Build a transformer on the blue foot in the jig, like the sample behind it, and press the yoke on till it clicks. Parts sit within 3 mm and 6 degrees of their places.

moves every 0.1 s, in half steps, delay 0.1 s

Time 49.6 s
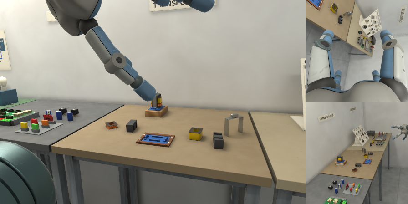C513 R500492334577550540562458433161t500407658i593500658m500593658r407500658e399500301

hold
B503500496
B509500486
B518500471
B526499456
R502500501 B533498444
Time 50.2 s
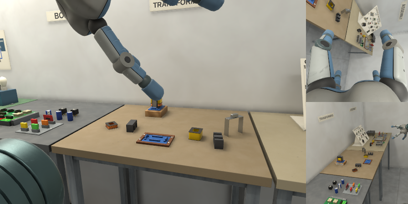C513 R503492334578550537559458431161t500407658i593500658m500593658r407500658e401500306

R503500499 B539498436
B543497432
B545497428
B545497429
B543497433
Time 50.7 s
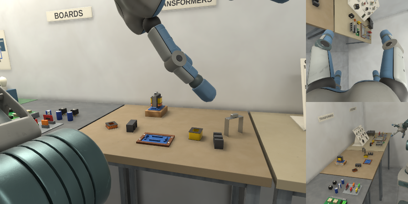C513 R525492328586550514538458418161t500407658i593500658m500593658r407500658e417499326

B540497437
B535498446
B528499458
B519499470
B510499482
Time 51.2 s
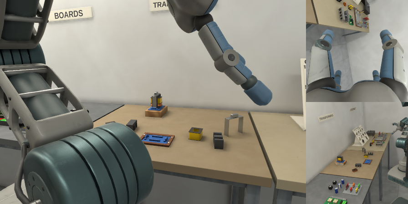C513 R541492321587550496520458411161t500407658i593500658m500593658r407500658e436499342

R497500501
hold
hold
hold
R504500530511498501500t500504500i496500500m500496500r504500500
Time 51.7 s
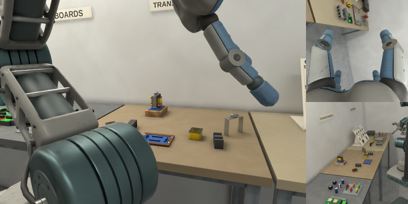C513 R542492320587550495519458411161t500407658i593500658m500593658r407500658e438500344

R506502558521498503500t500512500i488500500m500488500r512500500
R511508584530498508500t500512500
R512512598535496511500t500511499i489500499m500489499r511500499
R512518605537496512500t500511499i490500499m500490499r510500499
R513524604536496513500t500511500i489500500m500489500r511500500
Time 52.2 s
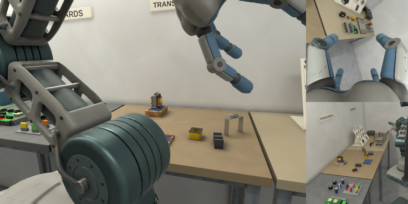C513 R544494339584554509522481404139t500422657i580500658m500580658r420500658e438498344

R511530603534496512500t500513500i488500500m500488500r512500500e503488531
R511534603534498512500t500513500i488500500m500488500r512500500
R511540603537498512500t500512500i488500500m500488500r512500500
R512546601536498513500t500512500i488500500m500488500r512500500
R512552594535498515500t500512500i488500500m500488500r512500500
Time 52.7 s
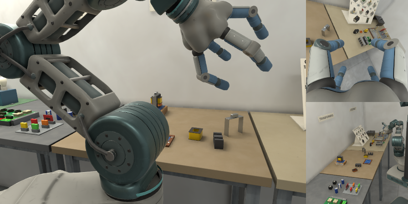C513 R547503367577558528524516404103t500441657i563500657m500563657r437500657e438495353

R511556591532498516500t500505500i488500500m500488500r512500500
R511556579526500524500t500505500i495500500m500495500r505500500
R509554569515500531500i495500500m500495500r505500500
R510552560506500538500t500506499i493500499m500493499r507500499
R509552553500502537500t500516496i476500494m500476494r524500494
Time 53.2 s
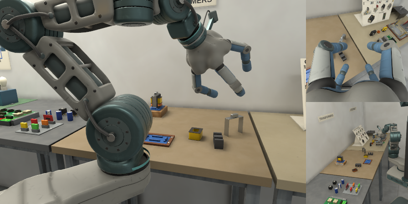C513 R549517388563566542517541410081t500451657i551500658m500551658r449500658e439483358

R510554547494506536500t500505500i492500499m500492499r508500499
R507556545488508534500t500495501i505500501m500505501r495500501
R506556542484508532500
R506554538481508530500t500494501
R507552533480510532500
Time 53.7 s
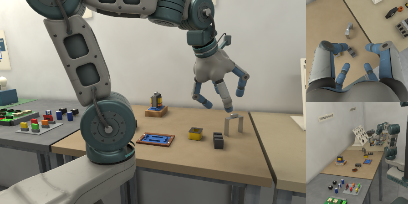C513 R550533400540586532499535406075t500453657i546500657m500546657r454500657e455469358

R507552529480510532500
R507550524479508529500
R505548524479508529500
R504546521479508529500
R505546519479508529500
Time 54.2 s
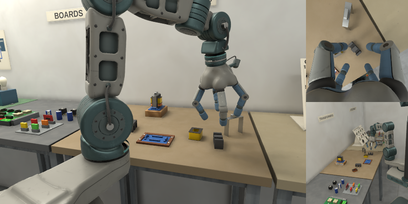C513 R551546407515598512483514402078t500452658i548500657m500548657r452500657e476467367

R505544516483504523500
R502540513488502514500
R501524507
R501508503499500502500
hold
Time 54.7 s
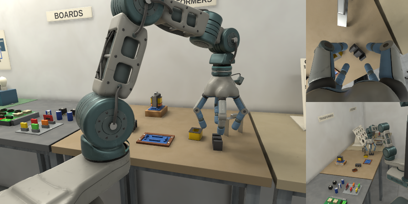C513 R551556410500600500479500402078t500452658i548500657m500548657r452500657e491471376

hold
hold
R490500485
R482506474
R483528477
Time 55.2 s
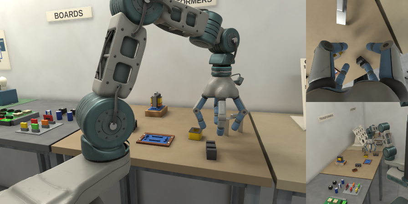C513 R550556408500600500480500402078t500452658i548500657m500548657r452500657e490471375

R492552486
R497554496
R498540499
R498520499
hold
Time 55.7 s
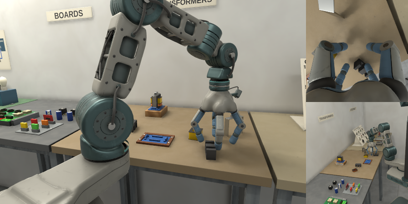C513 R549566405500600500480500402078t500452658i548500657m500548657r452500657e490471375

hold
hold
hold
R498478499
R495458493
R480454470500498500500
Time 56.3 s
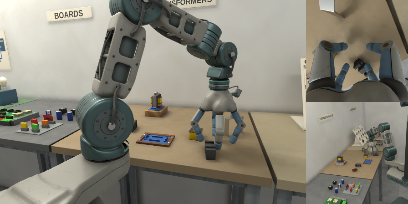C513 R548564405500600500480500402078t500452658i548500657m500548657r452500657e490471375

R466468451
R463500447500498500500
R468530455
R482542474
R492538489
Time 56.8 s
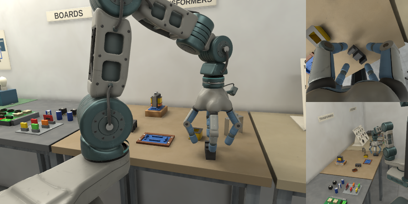C513 R541563394500600500481500402078t500452658i548500657m500548657r452500657e480467368

R499522497
R498508499500498500500
hold
hold
hold
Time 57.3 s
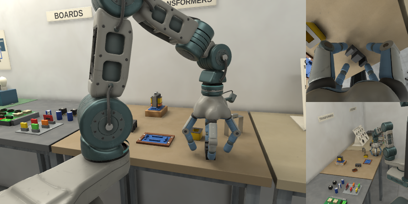C513 R540567393500600500482500402078t500452658i548500657m500548657r452500657e481468368

Rt500512500i488500500m500488500r512500500
hold
Rt500512500i488500500m500488500r512500500
Rt500500499i499500499m500499499r501500499
Rt500505497i494500497m500490496r506500497
Rt500511495i486500494m500481493r514500494
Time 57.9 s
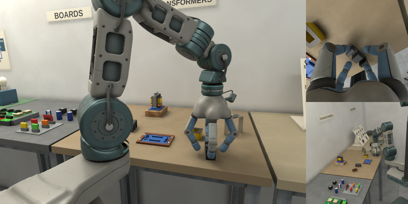C513 R540566393500600500482500402062t500460658i536500657m500541658r464500657e481468368

Rt500514495i482500493m500478492r518500493
Rt500516495i484500494m500476492r516500494
Ri491500497r509500497
Rt500516495i496500499r503500499
Rm500475491
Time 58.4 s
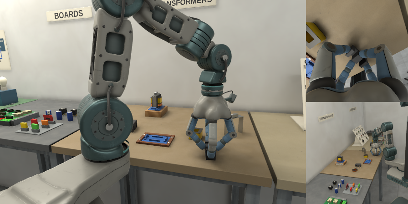C513 R540567393500600500482500402059t500461656i522500651m500539657r479500651e481468368

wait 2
R498478503500488500500
R492460507500476500500
R482456513500468500500
R473462519500464500500
R466472524500462500500
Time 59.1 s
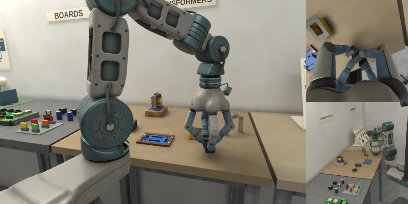C513 R538560395500600500496500400059t500461656i522500652m500540657r479500651e478467367

R461482529500462500500
R458490529499462502500
R458492529499462502500
R458496529500462500500
R458498529500462500500
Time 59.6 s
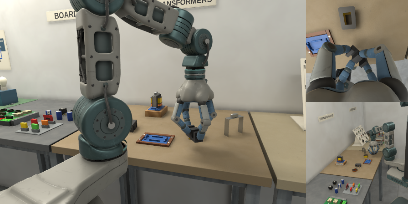C513 R528556402500600500531500405059t500461656i522500652m500540657r479500651e470467366

R457498531500462500500t500515496i495500498r503500499
R459498532500462500500
R458500529502462501500
R458500529501462503500
R458498529499464502500
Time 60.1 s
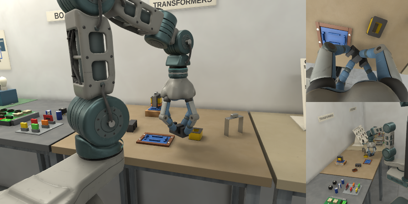C513 R517556410501600500562500421059t500461657i522500652m500539657r479500651e465466366

R459498532500462500500
R457500531500462500500
R458502529500462500500
R458504529500462500500
R461508529502464501500
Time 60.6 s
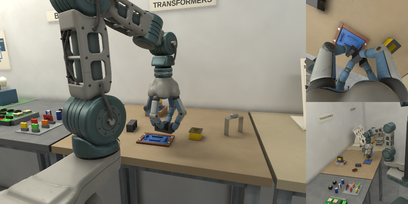C513 R507556417500600500583500444059t500461657i522500652m500539657r479500651e462466366

R470518520502472501500
R482524513500482500500
R493516505500492500500
R499506502
Rr504501498
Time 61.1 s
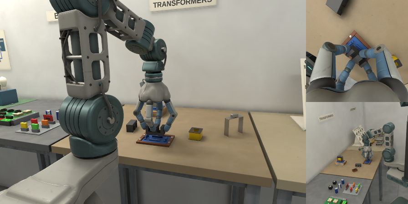C513 R499561423500600500594500467059t500461657i522500652m500539657r479500651e462466368

R500498500500500500500
R500498500
R500500500
R503506499500498500500
R503510499497498501500
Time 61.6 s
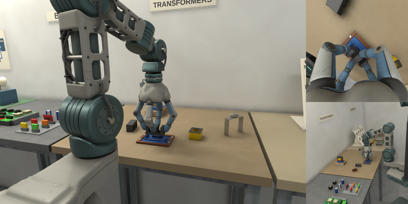C513 R499561423500600500595500467059t500461657i522500652m500539657r479500651e462466368

R502510501
R502510501i494501497r504501498
R500510500
R500510500
R500510500
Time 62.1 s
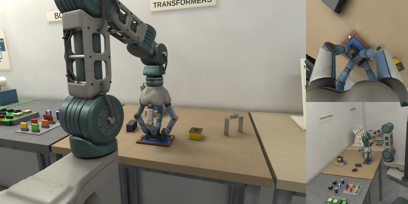C513 R500564423500600499595500468059t500461657i521500651m500539657r479500651e464467370

R500510500
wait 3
R500500500t500511497i496501498m500481494r503501499
Rt500504499i499500499m500494498r501500499
R500498500t500499500i501500500m500501500r499500500
R500492500t500497500i503500500m500503500r497500500
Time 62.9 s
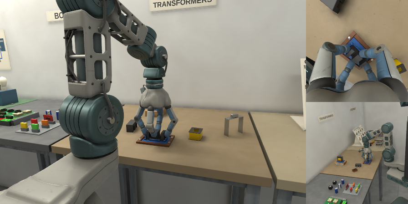C513 R500566423500600499595500468061t500461657i522500651m500540657r479500651e464467371

R494468503t500495500i505500501m500505500r495500501
R484446512t500489500i520500504m500510500r480500504
R456446533500498500500t500493500i521500505m500510500r479500505
R432460556t500497500i518500504m500503500r482500504
R415478570i510500502r489500502
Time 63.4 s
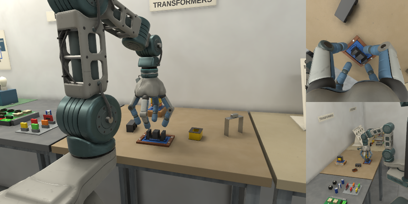C513 R494556428500600499595500469081t500451657i540500656m500551657r460500655e461466369

R410492571500498500500i505500501r494500501
R410498571i503500501
R412500572
R412502572
R411506569502498501500i501500500
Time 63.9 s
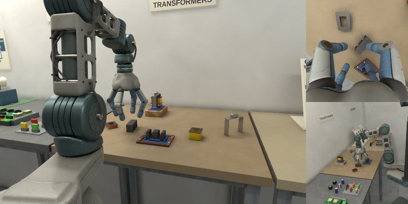C513 R470554447500600499595499470079t500452657i548500657m500549657r453500657e454467379

R416518565
R427532558
R453542540
R478544520
R495528504
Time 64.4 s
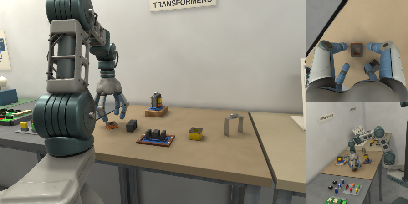C513 R452561461500600499595499470078t500452657i548500657m500549657r453500657e448471393

R500510500
hold
hold
hold
R501512498
R500526500503498499500
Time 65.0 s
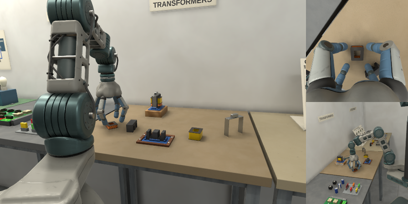C513 R452564461500600500596500470078t500452657i548500657m500549657r453500657e447471395

R500528500
R500522500500500500500
R501512498
hold
hold
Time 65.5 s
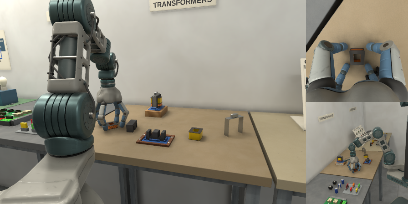C513 R452569461500600500596500471078t500452657i548500657m500549657r453500657e448472397

hold
hold
Rt500511500i488500500m500488500r511500500
hold
Rt500511500i488500500m500488500r511500500
Rt500501500i496500500m500496500r504500500
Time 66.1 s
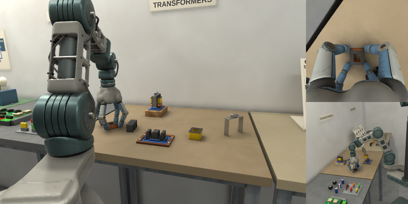C513 R452569461500600500596500471062t500460657i541500658m500541658r460500657e448472397

Rt500504498i492500497m500493497r506500498
Rt500509497i485500495m500486495r513500496
Rt500512496i481500493m500481494r518500494
Rm500482494
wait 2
R504468497500508500500
R511438492500518500500
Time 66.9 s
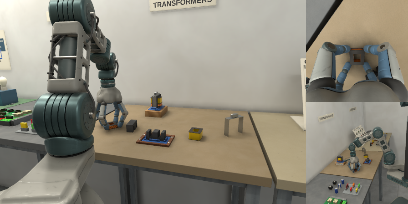C513 R452569461500600500595500470060t500461657i539500657m500540657r461500657e448472397

R533426473500530500500
R558432454500536500500
R575454439500538500500
R585478430498538499500
R591496427497538501500
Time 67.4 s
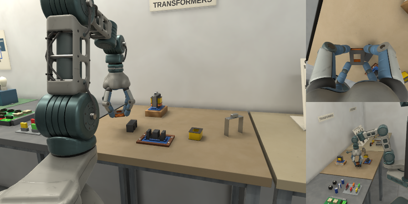C513 R465553451500600501583500444060t500461657i539500657m500540657r461500657e450468384

R593500428497540501500
R591500427500540500500
R588500428498538499500
R587502430498536499500
R582508436498534499500
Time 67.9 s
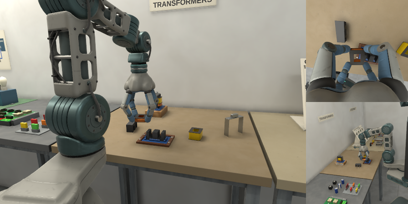C513 R489553432500600500559500419060t500461657i539500657m500540657r461500657e455467372

R559520453498526499500
R532526472498516499500
R512520491
hold
R500500500
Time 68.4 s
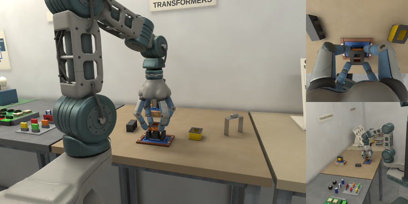C513 R500558423500600499544499410060t500461657i539500657m500540657r461500657e458466370

hold
hold
R500502500501502498500
R500506500503504499500
R500510500
R502510501
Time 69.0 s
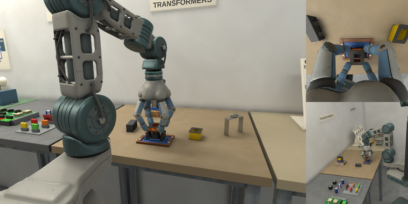C513 R500559423501600500543500410060t500461657i539500657m500540657r461500657e458466370

R502510501
R500510500
R498510499
R500510500
R500510500
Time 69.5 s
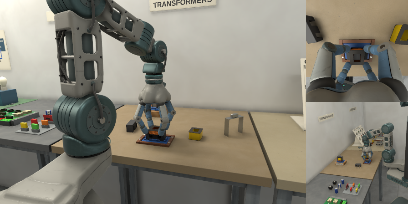C513 R500562423501600500543500410060t500461657i539500657m500540657r461500657e459467371

R500510500
R500508500
R500508500
R501510498
R501510498
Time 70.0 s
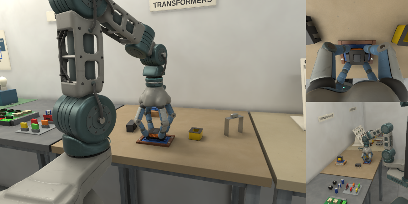C513 R500565423501600500543500410060t500461657i539500657m500540657r461500657e460467372

R500508500
R500504500
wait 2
Rt500510497i483499494m500483495r517499494
Rt500505499i492500498m500492498r508500498
Rt500499500i501500500m500501500r499500500
R500498500t500498500i502500500m500502500r497500500
R502492501t500496500i504500500m500504500r496500500
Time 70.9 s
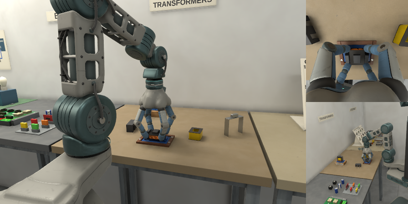C513 R500566423501600500543500410061t500460657i540500658m500540657r461500657e460467373

R506472501500502500500t500492500i508500500m500507500r492500500
R518450501500504500500m500507500
R551448503500504500500i505500500m500504500
R583462507500506500500
R602480511499506502500
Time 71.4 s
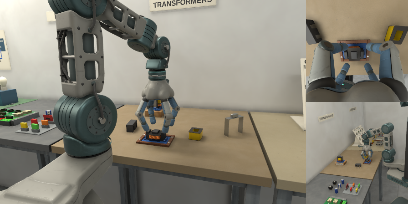C513 R505557424501600501541500409077t500452657i548500658m500548657r452500657e461467372

R604494510499506502500
R603506509500506500500
R595516510501506498500
R568524506501506498500
R539528504
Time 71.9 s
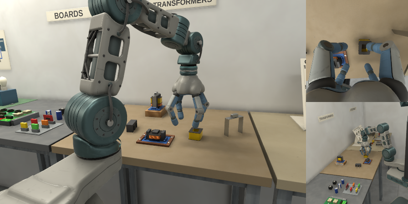C513 R531556426500600500536500407078t500452657i549500658m500548657r452500657e480470380

R515520502
hold
hold
hold
hold
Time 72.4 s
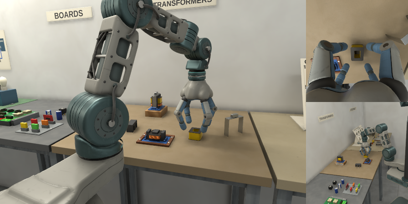C513 R536560427500600500534500406078t500452657i549500658m500548657r452500657e484471382

R500516500
R500532500
R500538500
R500530500
R500516500500500500500
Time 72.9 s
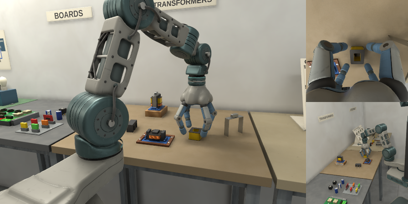C513 R536566427500600500534500406078t500452657i549500658m500548657r452500657e486472384

hold
hold
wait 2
Rt500505500i494500500m500494500r505500500
Rt500511500i488500500m500488500r511500500
Rt500511500i488500500m500488500r512500500
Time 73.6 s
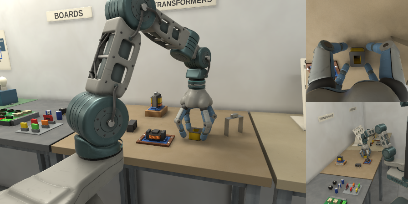C513 R536568427500600500534500406076t500452657i548500658m500547657r452500657e486472384

Rt500511500i488500500m500488500r511500500
Rt500501500i497500499m500497499r502500499
Rt500505498i490500496m500490496r509500497
Rt500510496i483500493m500482493r516500494
Rt500512496i481500493m500480493r518500494
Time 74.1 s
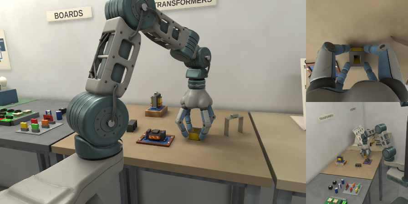C513 R536568427500600500534500406060t500460657i539500658m500540658r460500657e486472384

Rm500481494
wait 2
R496470500500498500500
R485440498500496500500
R457424494500494500500
R429430492500492500500
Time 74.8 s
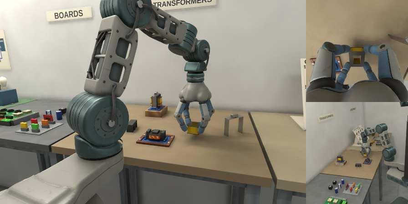C513 R534560427500600500536500407059t500461657i539500657m500539657r460500657e484471382

R404454492500492500500
R391478490500492500500
R388498488499492502500
R394508489499492502500
R426520493
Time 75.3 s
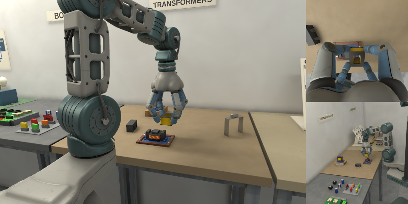C513 R508552424501600501543500410059t500461657i539500657m500539657r460500657e464467372

R459526495500498500500
R486520497
R496506500499498502500
hold
hold
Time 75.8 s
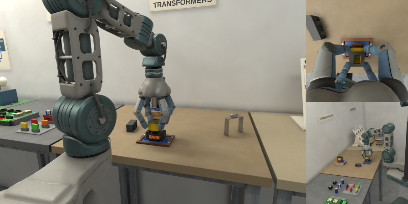C513 R500556423500600500545500411059t500461657i539500657m500539657r460500657e458466370

hold
R501502498
R501506498
R498508499500502500500
R498510499
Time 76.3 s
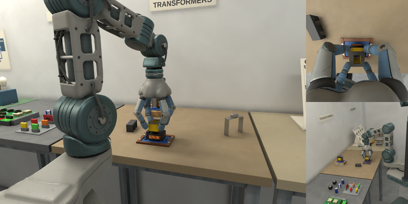C513 R500557423500600500545500411059t500461657i539500657m500539657r460500657e458466370

R500510500
R502510501
R500508500
R500510500
hold
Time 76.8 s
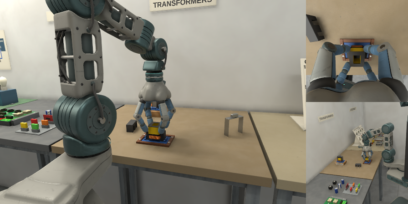C513 R500560423500600500544500410059t500461657i539500657m500539657r460500657e459466371

R501502498
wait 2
Rt500505498i491500497m500491497r509500497
Rt500501500i499500500m500501500r499500500
R500498500t500498500i502500500m500502500r498500500
R497492501t500496500i504500500m500504500r496500500
R495472504500506500500t500492500i508500500m500508500r493500500
R491450511500514500500t500493500i508500500r493500500
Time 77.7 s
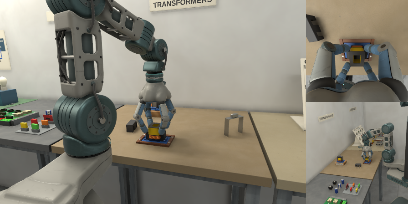C513 R500560423500600500544500410065t500458657i541500657m500542657r458500657e459466371

R474448531500526500500i505500500
R456460551500532500500m500502500r498500500
R445476566500536500500
R441490568500536500500
R440500570500536500500
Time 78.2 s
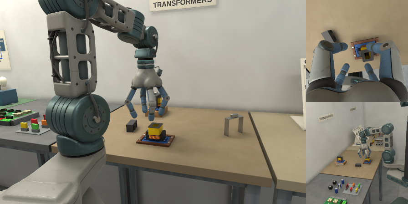C513 R491549433500600500522500403078t500452657i548500657m500548657r452500657e454467373

R441508568500536500500
R447524562500536500500
R454538554502534501500
R469544535502528501500
R486540517502518501500
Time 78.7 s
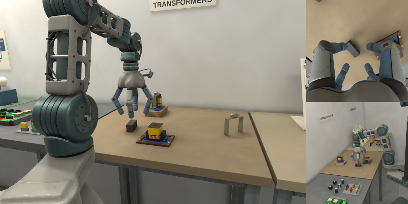C513 R477554449500600499490499401078t500452657i548500657m500548657r452500657e451468385

R498526503502510501500
hold
R501500498
hold
hold
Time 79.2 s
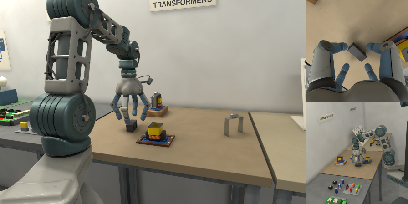C513 R475559452500600500481500402078t500452657i548500657m500548657r452500657e451469388

R500514500
R501526498
R501528498
R500522500
R500512500
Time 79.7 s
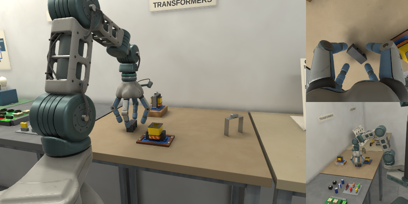C513 R475563452500600500481500402078t500452657i548500657m500548657r452500657e452470390

R500504500
hold
hold
Rt500511500i488500500m500488500r511500500
hold
Rt500511500i488500500m500488500r511500500
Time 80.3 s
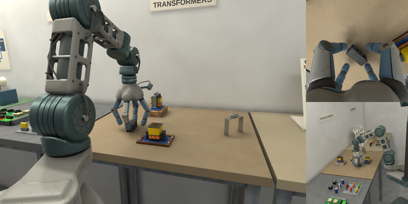C513 R475565452500600500481500402074t500454657i546500658m500547657r453500657e452470390

Rt500500499i498500499m500498499r502500500
Rt500505498i492500497m500489496r507500497
Rt500511496i485500494m500480493r515500494
Rt500514496i481500493m500477492r519500493
Rt500516495i485500494m500476492r516500494
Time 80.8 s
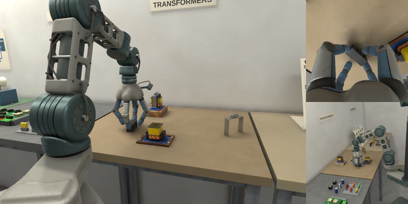C513 R475565452500600500481500402060t500460657i531500655m500539657r468500655e452470390

Rt500517495r509500497
Ri495500498m500476491r503500499
hold
hold
R501480498498486499500
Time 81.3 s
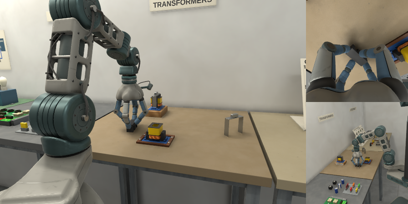C513 R475565452500600500481500402059t500461656i522500652m500539657r480500651e452470390

R501460498498474499500
R505450496500466500500
R506450494500464500500
R508452490500462500500
R511456485500462500500
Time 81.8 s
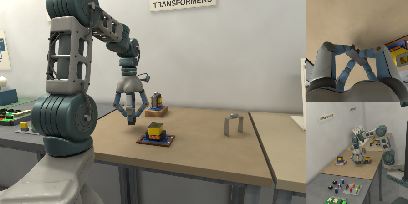C513 R476556451500600500503500400059t500461656i522500652m500539657r480500651e452469387

R515460481500462500500
R523464476500462500500
R525470472500462500500
R526476469499462502500
R528482465499462502500
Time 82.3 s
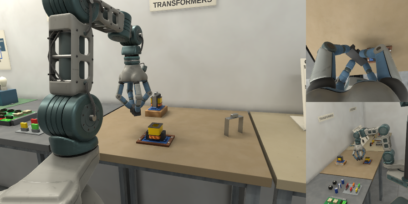C513 R480546446501600500537500407059t500461656i522500652m500539657r480500651e453467380

R531488465498462499500
R532494463498462499500
R529498464500462500500
R530500462500462500500
R532498463500462500500
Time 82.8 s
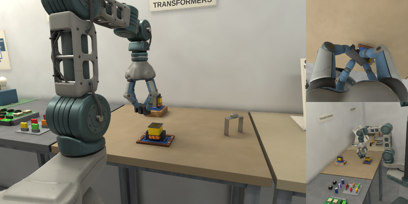C513 R488544436500600500567500426059t500461656i522500652m500539657r480500651e456467373

R531500465500462500500
R531502465497462501500
R531504465497462501500
R528508465500464500500
R522516473500472500500
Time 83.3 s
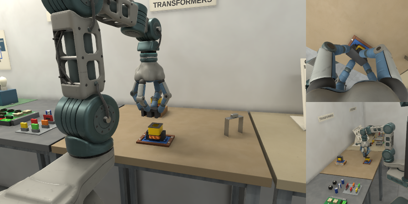C513 R496544427500600499589499454059t500461656i522500652m500539657r480500651e459466367

R514524483500480500500
R506518494
hold
hold
hold
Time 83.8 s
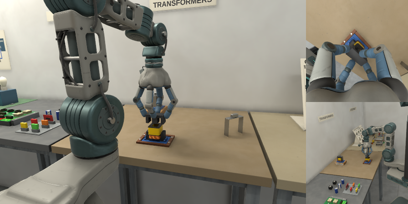C513 R500548423500600500595500468059t500461656i522500652m500539657r480500651e460467365

hold
R501502498t500516496i496499499r503499499
R499506497
R498508499
R500508500t500516495i495499498r503499499
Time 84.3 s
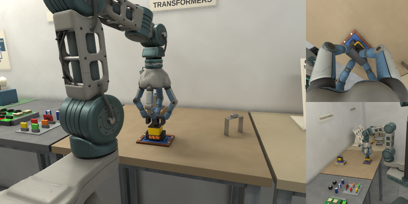C513 R500549423500600500595500468059t500461657i522500652m500539657r480500651e460467365

R500510500
R500510500
R500508500i495499498r503499498
R500508500i495499498r503499498
R500510500i495499498r503499499
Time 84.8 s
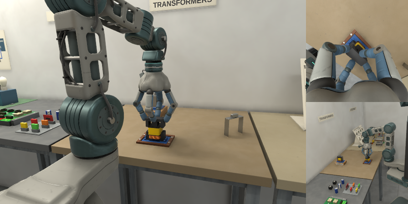C513 R500552423500600500595500468059t500461657i522500652m500539657r480500651e461466366

R500510500i495499498r503499499
R500508500i495499498r503499499
R500508500i495499498r503499499
R501510498i495499498r503499499
R500510500i495499498r503499499
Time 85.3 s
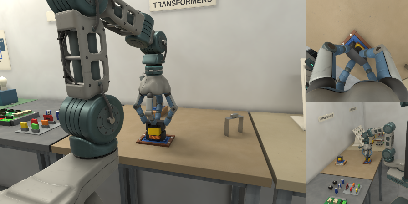C513 R500555423500600500595500468059t500461657i522500652m500539657r480500651e461466366

R500506500i495499497r504499498
Ri495499497r504499498
Ri495498498r503499498
Ri495498498r503499498
Ri495498498r503498498
R500502500t500512496i496499498m500481494r502499499
Rt500504499i499500500m500494499r501500500
R500500500t500499500i501500500m500501500r499500500
R500498500t500497500i503500500m500503500r497500500
R500494500500498500500t500495500i505500500m500505499r495500500
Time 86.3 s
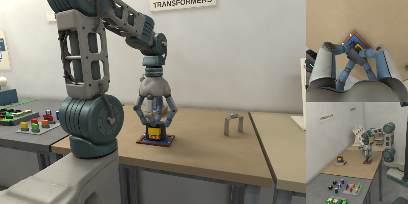C513 R500556423500600500595500468061t500460657i522500653m500540658r479500651e462466367

R503474499500492500500t500489500i521500503m500511499r479500504
R509454500500482500500t500493500i521500504m500508500r478500505
R527450501499474502500t500497500i518500504m500503500r481500505
R545458505499466502500i510500502r489500503
R558472507500464500500
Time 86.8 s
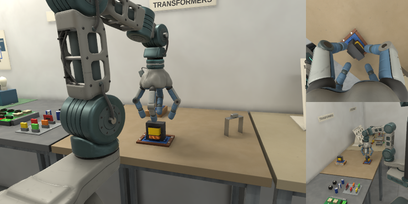C513 R502548423500600500598500479080t500450657i543500656m500549657r458500656e462466365

R562484507500464500500r497500501
R565492507500462500500r498500500
R569498508500462500500
R567500507500464500500r499500500
R567500507501464498500i501500500
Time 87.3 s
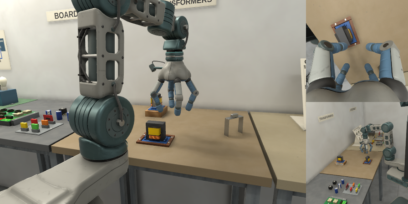C513 R518544425500600499599501513078t500451657i547500657m500548657r452500657e474467370

R567500507501462498500
R565500507501462498500
R564500508500464500500
R566500509500464500500
R567500507500464500500
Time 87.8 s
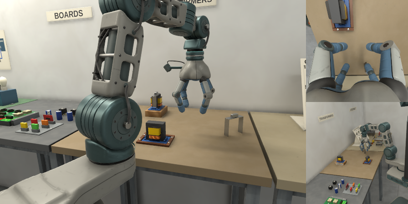C513 R536544427500600499589500545078t500451657i548500657m500548657r452500657e487469375

R567500507503462499500
R565500507503462499500
R567500507501464498500
R567502507500464500500
R567502507500464500500
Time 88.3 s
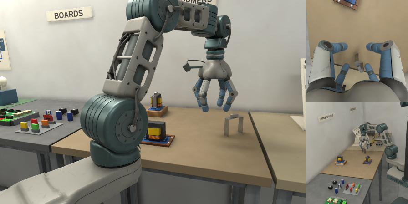C513 R553544429500600500569500573078t500451657i548500657m500548657r452500657e501475380

R567504507501462498500
R562506507501464498500
R552512506501470498500
R538518505500476500500
R521512503500486500500
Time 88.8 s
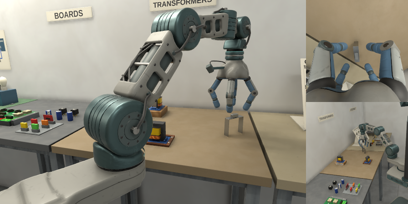C513 R570545431500600500542500591078t500451657i548500657m500548657r452500657e515485385

hold
R500500500
hold
hold
hold
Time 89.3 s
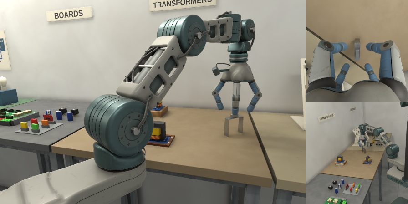C513 R573547432500600500536500593078t500451657i548500657m500548657r452500657e517488386

hold
R499498502
hold
hold
hold
R501514498
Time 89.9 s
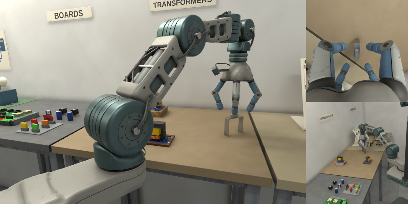C513 R572547432500600500536500593078t500451657i548500657m500548657r452500657e517488386

R501526498501500498500
R501528498
R500520500
R500512500
hold
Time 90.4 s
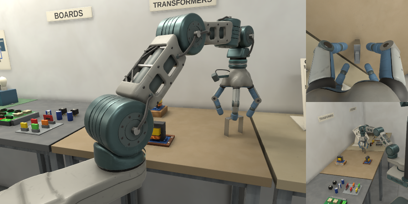C513 R573552432500600500536500593078t500451657i548500657m500548657r452500657e517487385

hold
hold
Rt500511500i489500500m500489500r512500500
hold
Rt500512500i489500500m500489500r512500500
Rt500511500i489500500m500489500r512500500
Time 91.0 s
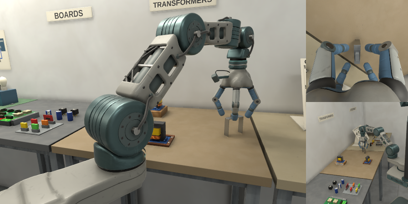C513 R573552432501600500536500593063t500459657i541500657m500541657r460500657e517487385

Rt500511500i489500500m500489500r512500500
Rt500512500i489500500m500489500r512500500
Rt500512500i489500500m500489500r512500500
Rt500512500i489500500m500489500r511500500
Rt500505500i490500500m500490500r505500500
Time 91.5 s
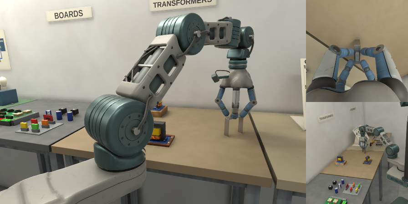C513 R573552432501600500536500593031t500477657i526500657m500526657r476500658e517487385

Rt500504500i496500500m500495500r505500500
Rt500503498i496500498m500496498r506500497
Rt500509495i488500493m500489493r514500492
Rt500513493i480500489m500481489r521500488
Rt500513493i480500489m500480489
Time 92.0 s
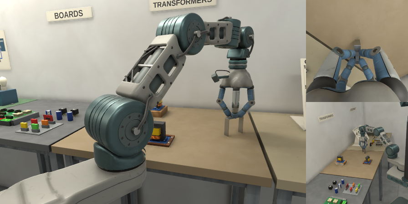C513 R573552432500600500536500593019t500482657i520500657m500520657r482500657e517487385

hold
Rm500482490
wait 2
R497470501500506500500t500521487i468500478m500469479r532500478
R494440499500514500500t500532477i454500460m500455461r546500460
R483414497500520500500t500534474i452500455m500452456r548500454
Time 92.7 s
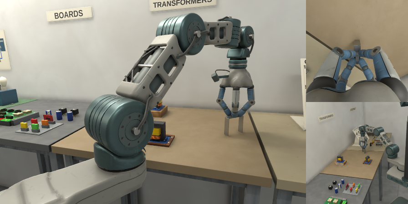C513 R572551432500600500538500593016t500484656i519500656m500519656r483500657e517487385

R468408496500524500500
R441420495500524500500i453500456r547500455
R418438491500526500500
R401464488500526500500
R394486489499526502500
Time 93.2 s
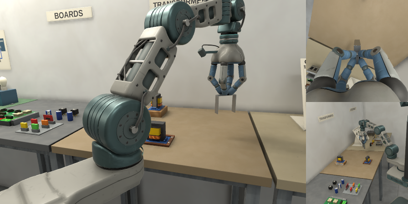C513 R561530430501600501556499583014t500485655i518500656m500518656r485500656e508480383

R390498487499526502500
R389500489499526502500
R390498487499526502500
R390500487499526502500
R390500487499526502500
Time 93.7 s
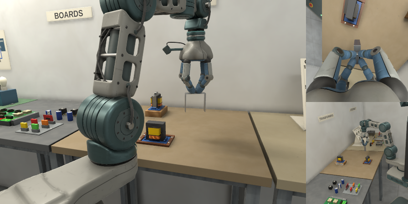C513 R532528427501600501575499567014t500485655i518500656m500518656r485500656e485468372

R390500487499524502500
R394502489500524500500
R405508490500524500500
R433518493499518502500
R463526496
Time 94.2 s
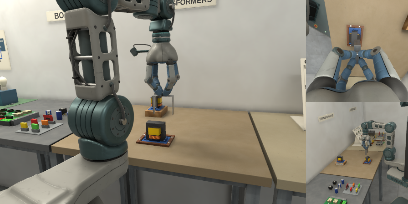C513 R504529424502600501588498548014t500485655i518500656m500518656r485500656e466467362

R487520499501502503500
hold
hold
Rt500532476
hold
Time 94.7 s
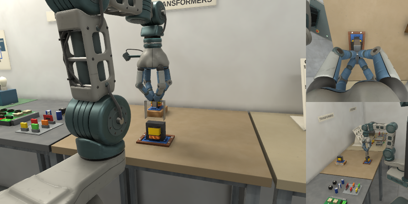C513 R499533423501600501590499544014t500485655i518500656m500518656r485500656e464467360

hold
R501500498
R501504498
R501510498
R500512500498500499500
R498512499
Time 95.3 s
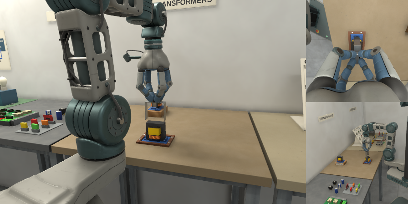C513 R500534423500600501590499544014t500485655i518500656m500518656r485500656e464467360

R498510499
R500510500
R500510500
R500512500
R500512500
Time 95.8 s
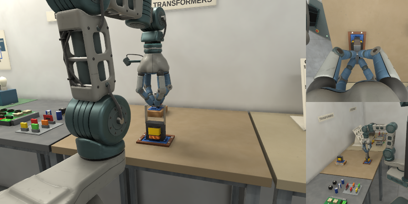C513 R500537423501600500590499544014t500485655i518500656m500518656r485500656e464467360

R500512500
R500510500
R500510500
R500510500
R500512500
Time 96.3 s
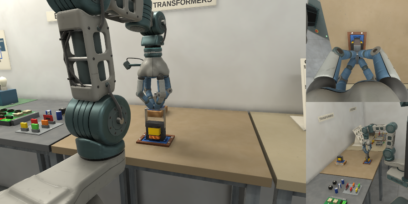C513 R500541423501600500590499544014t500485655i518500656m500518656r485500656e464467361

R501512498
R501512498
R500510500
R500510500
R500510500
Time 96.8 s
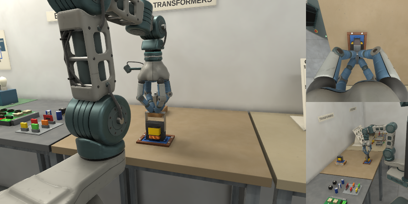C513 R500544423501600500590499544014t500485655i518500656m500518656r485500656e464467361

R500512500
R500512500
R500512500
R500510500
R500510500
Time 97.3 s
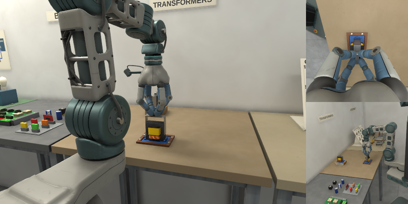C513 R500547423501600500590499544014t500485655i518500656m500518656r485500656e464467361

R500512500
R500512500t500532477i453499455m500453455r547499455
R500510500
R500510500
R500512500
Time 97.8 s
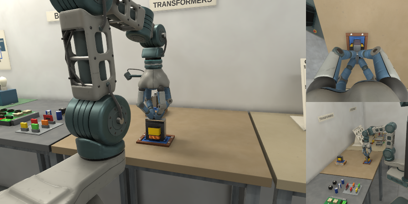C513 R500550423501600500590499544014t500485655i518500656m500518656r485500656e465467362

R500510500
R500506500
hold
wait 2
R500504500
R500508500
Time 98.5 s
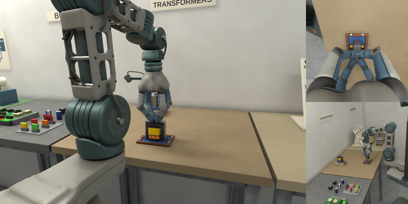C513 R500552423501600500590499544014t500485655i518500656m500518656r485500656e465467363

R500512500
R500518500
R500522500
R500524500t500533475i453500457m500453457
hold
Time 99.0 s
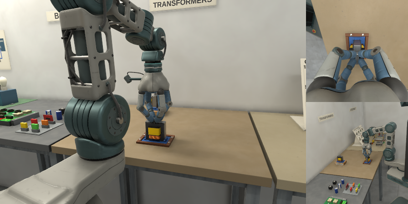C513 R500552423501600501590498544014t500485655i518500656m500518656r485500656e465466363

hold
R500514500
R500506500
R500502500
R500500500
R500498500
R500496500
hold
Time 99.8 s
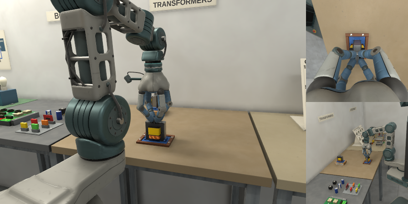C513 R500552423501600500590499544014t500485655i518500656m500518656r485500656e465467363

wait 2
Re483500509
Re469500519
Re464500523
R500496500e467500523
Re468500524
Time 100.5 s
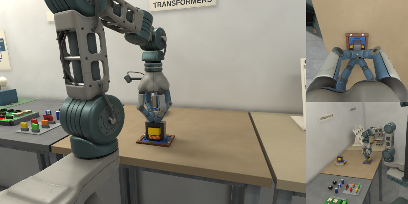C513 R500552423501600500590499544014t500485655i518500656m500518656r485500656e460467366

Re468498524
Re471500523
Re474500522
Re475500520
Re478502520
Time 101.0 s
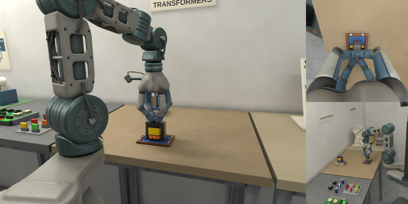C513 R500552423501600500590499544014t500485655i518500656m500518656r485500656e452467372

Re479502518
Re481504517
Re482504515
Re483506514
Rt500532476i454500459m500455459r546500458
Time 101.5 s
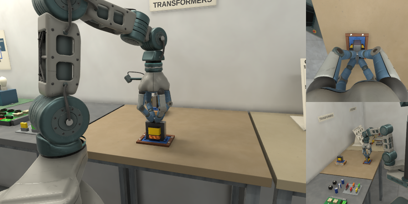C513 R500552423501600500590499544014t500485655i518500656m500518656r485500656e447467377

R500498500t500517490i474500484m500475484r526500483e492506507
R501500498t500499500i501500500m500501500r499500500e493504505
R498500499t500498500i502500500m500502500r498500500
Rt500496500i504500500m500504500r496500500
R500482500t500487500i512500500m500512500r487500500
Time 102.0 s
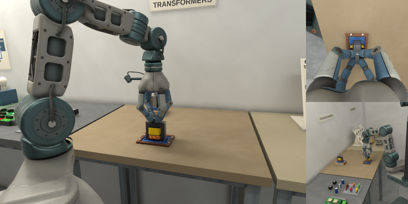C513 R500552423501600501590499544019t500482656i520500656m500520656r482500656e445468378

R500454500503500499500t500479501i519500500m500519500r479500500
R499442497510500494500t500483502i515500501m500516501r482500501
R498446495521500487500t500492501i507500501m500508501r491500501
R497452496529500482500m500501501
R497456496531500481500t500501500
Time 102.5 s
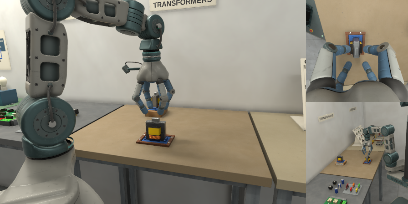C513 R500542423506600508589491544057t500462657i537500657m500538657r463500657e440467373

R499460497533500482500
R499462497533500482500
R499464497531500481500
R497464496531500481500
R497466496531500481500
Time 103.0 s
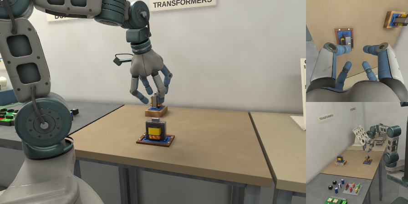C513 R500531423523590536585464537055t500463657i537500657m500537658r463500657e424467364

R499466497531500481500
R498468499530500483500
R499468497530500483500e461508529
R499470497531500481500e471506532
R498470499531498481500
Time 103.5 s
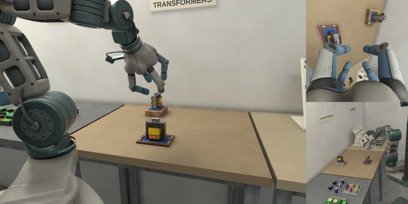C513 R500521423537572559577441523055t500463657i537500657m500537658r463500657e410471367

R500478500521500487500
R501490498510500494500
hold
hold
hold
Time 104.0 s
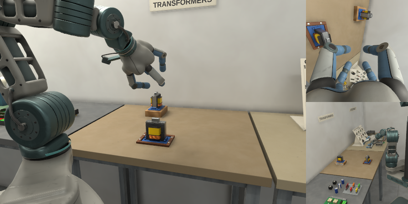C513 R499516423543557570571430513055t500463657i537500657m500537658r463500657e407472372

hold
hold
hold
hold
hold
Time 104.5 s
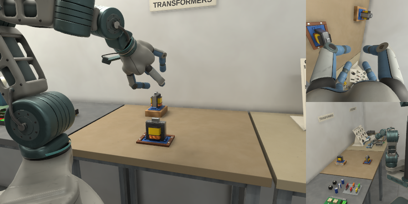C513 R500516423543557570571431513055t500463657i537500657m500537658r463500657e407472372

hold
hold
hold
hold
hold
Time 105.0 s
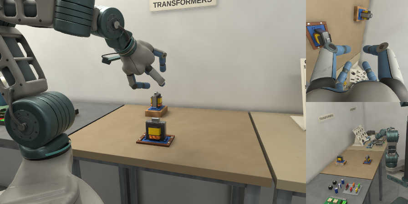C513 R500516423543557570571431513055t500463657i537500657m500537658r463500657e407472372

done
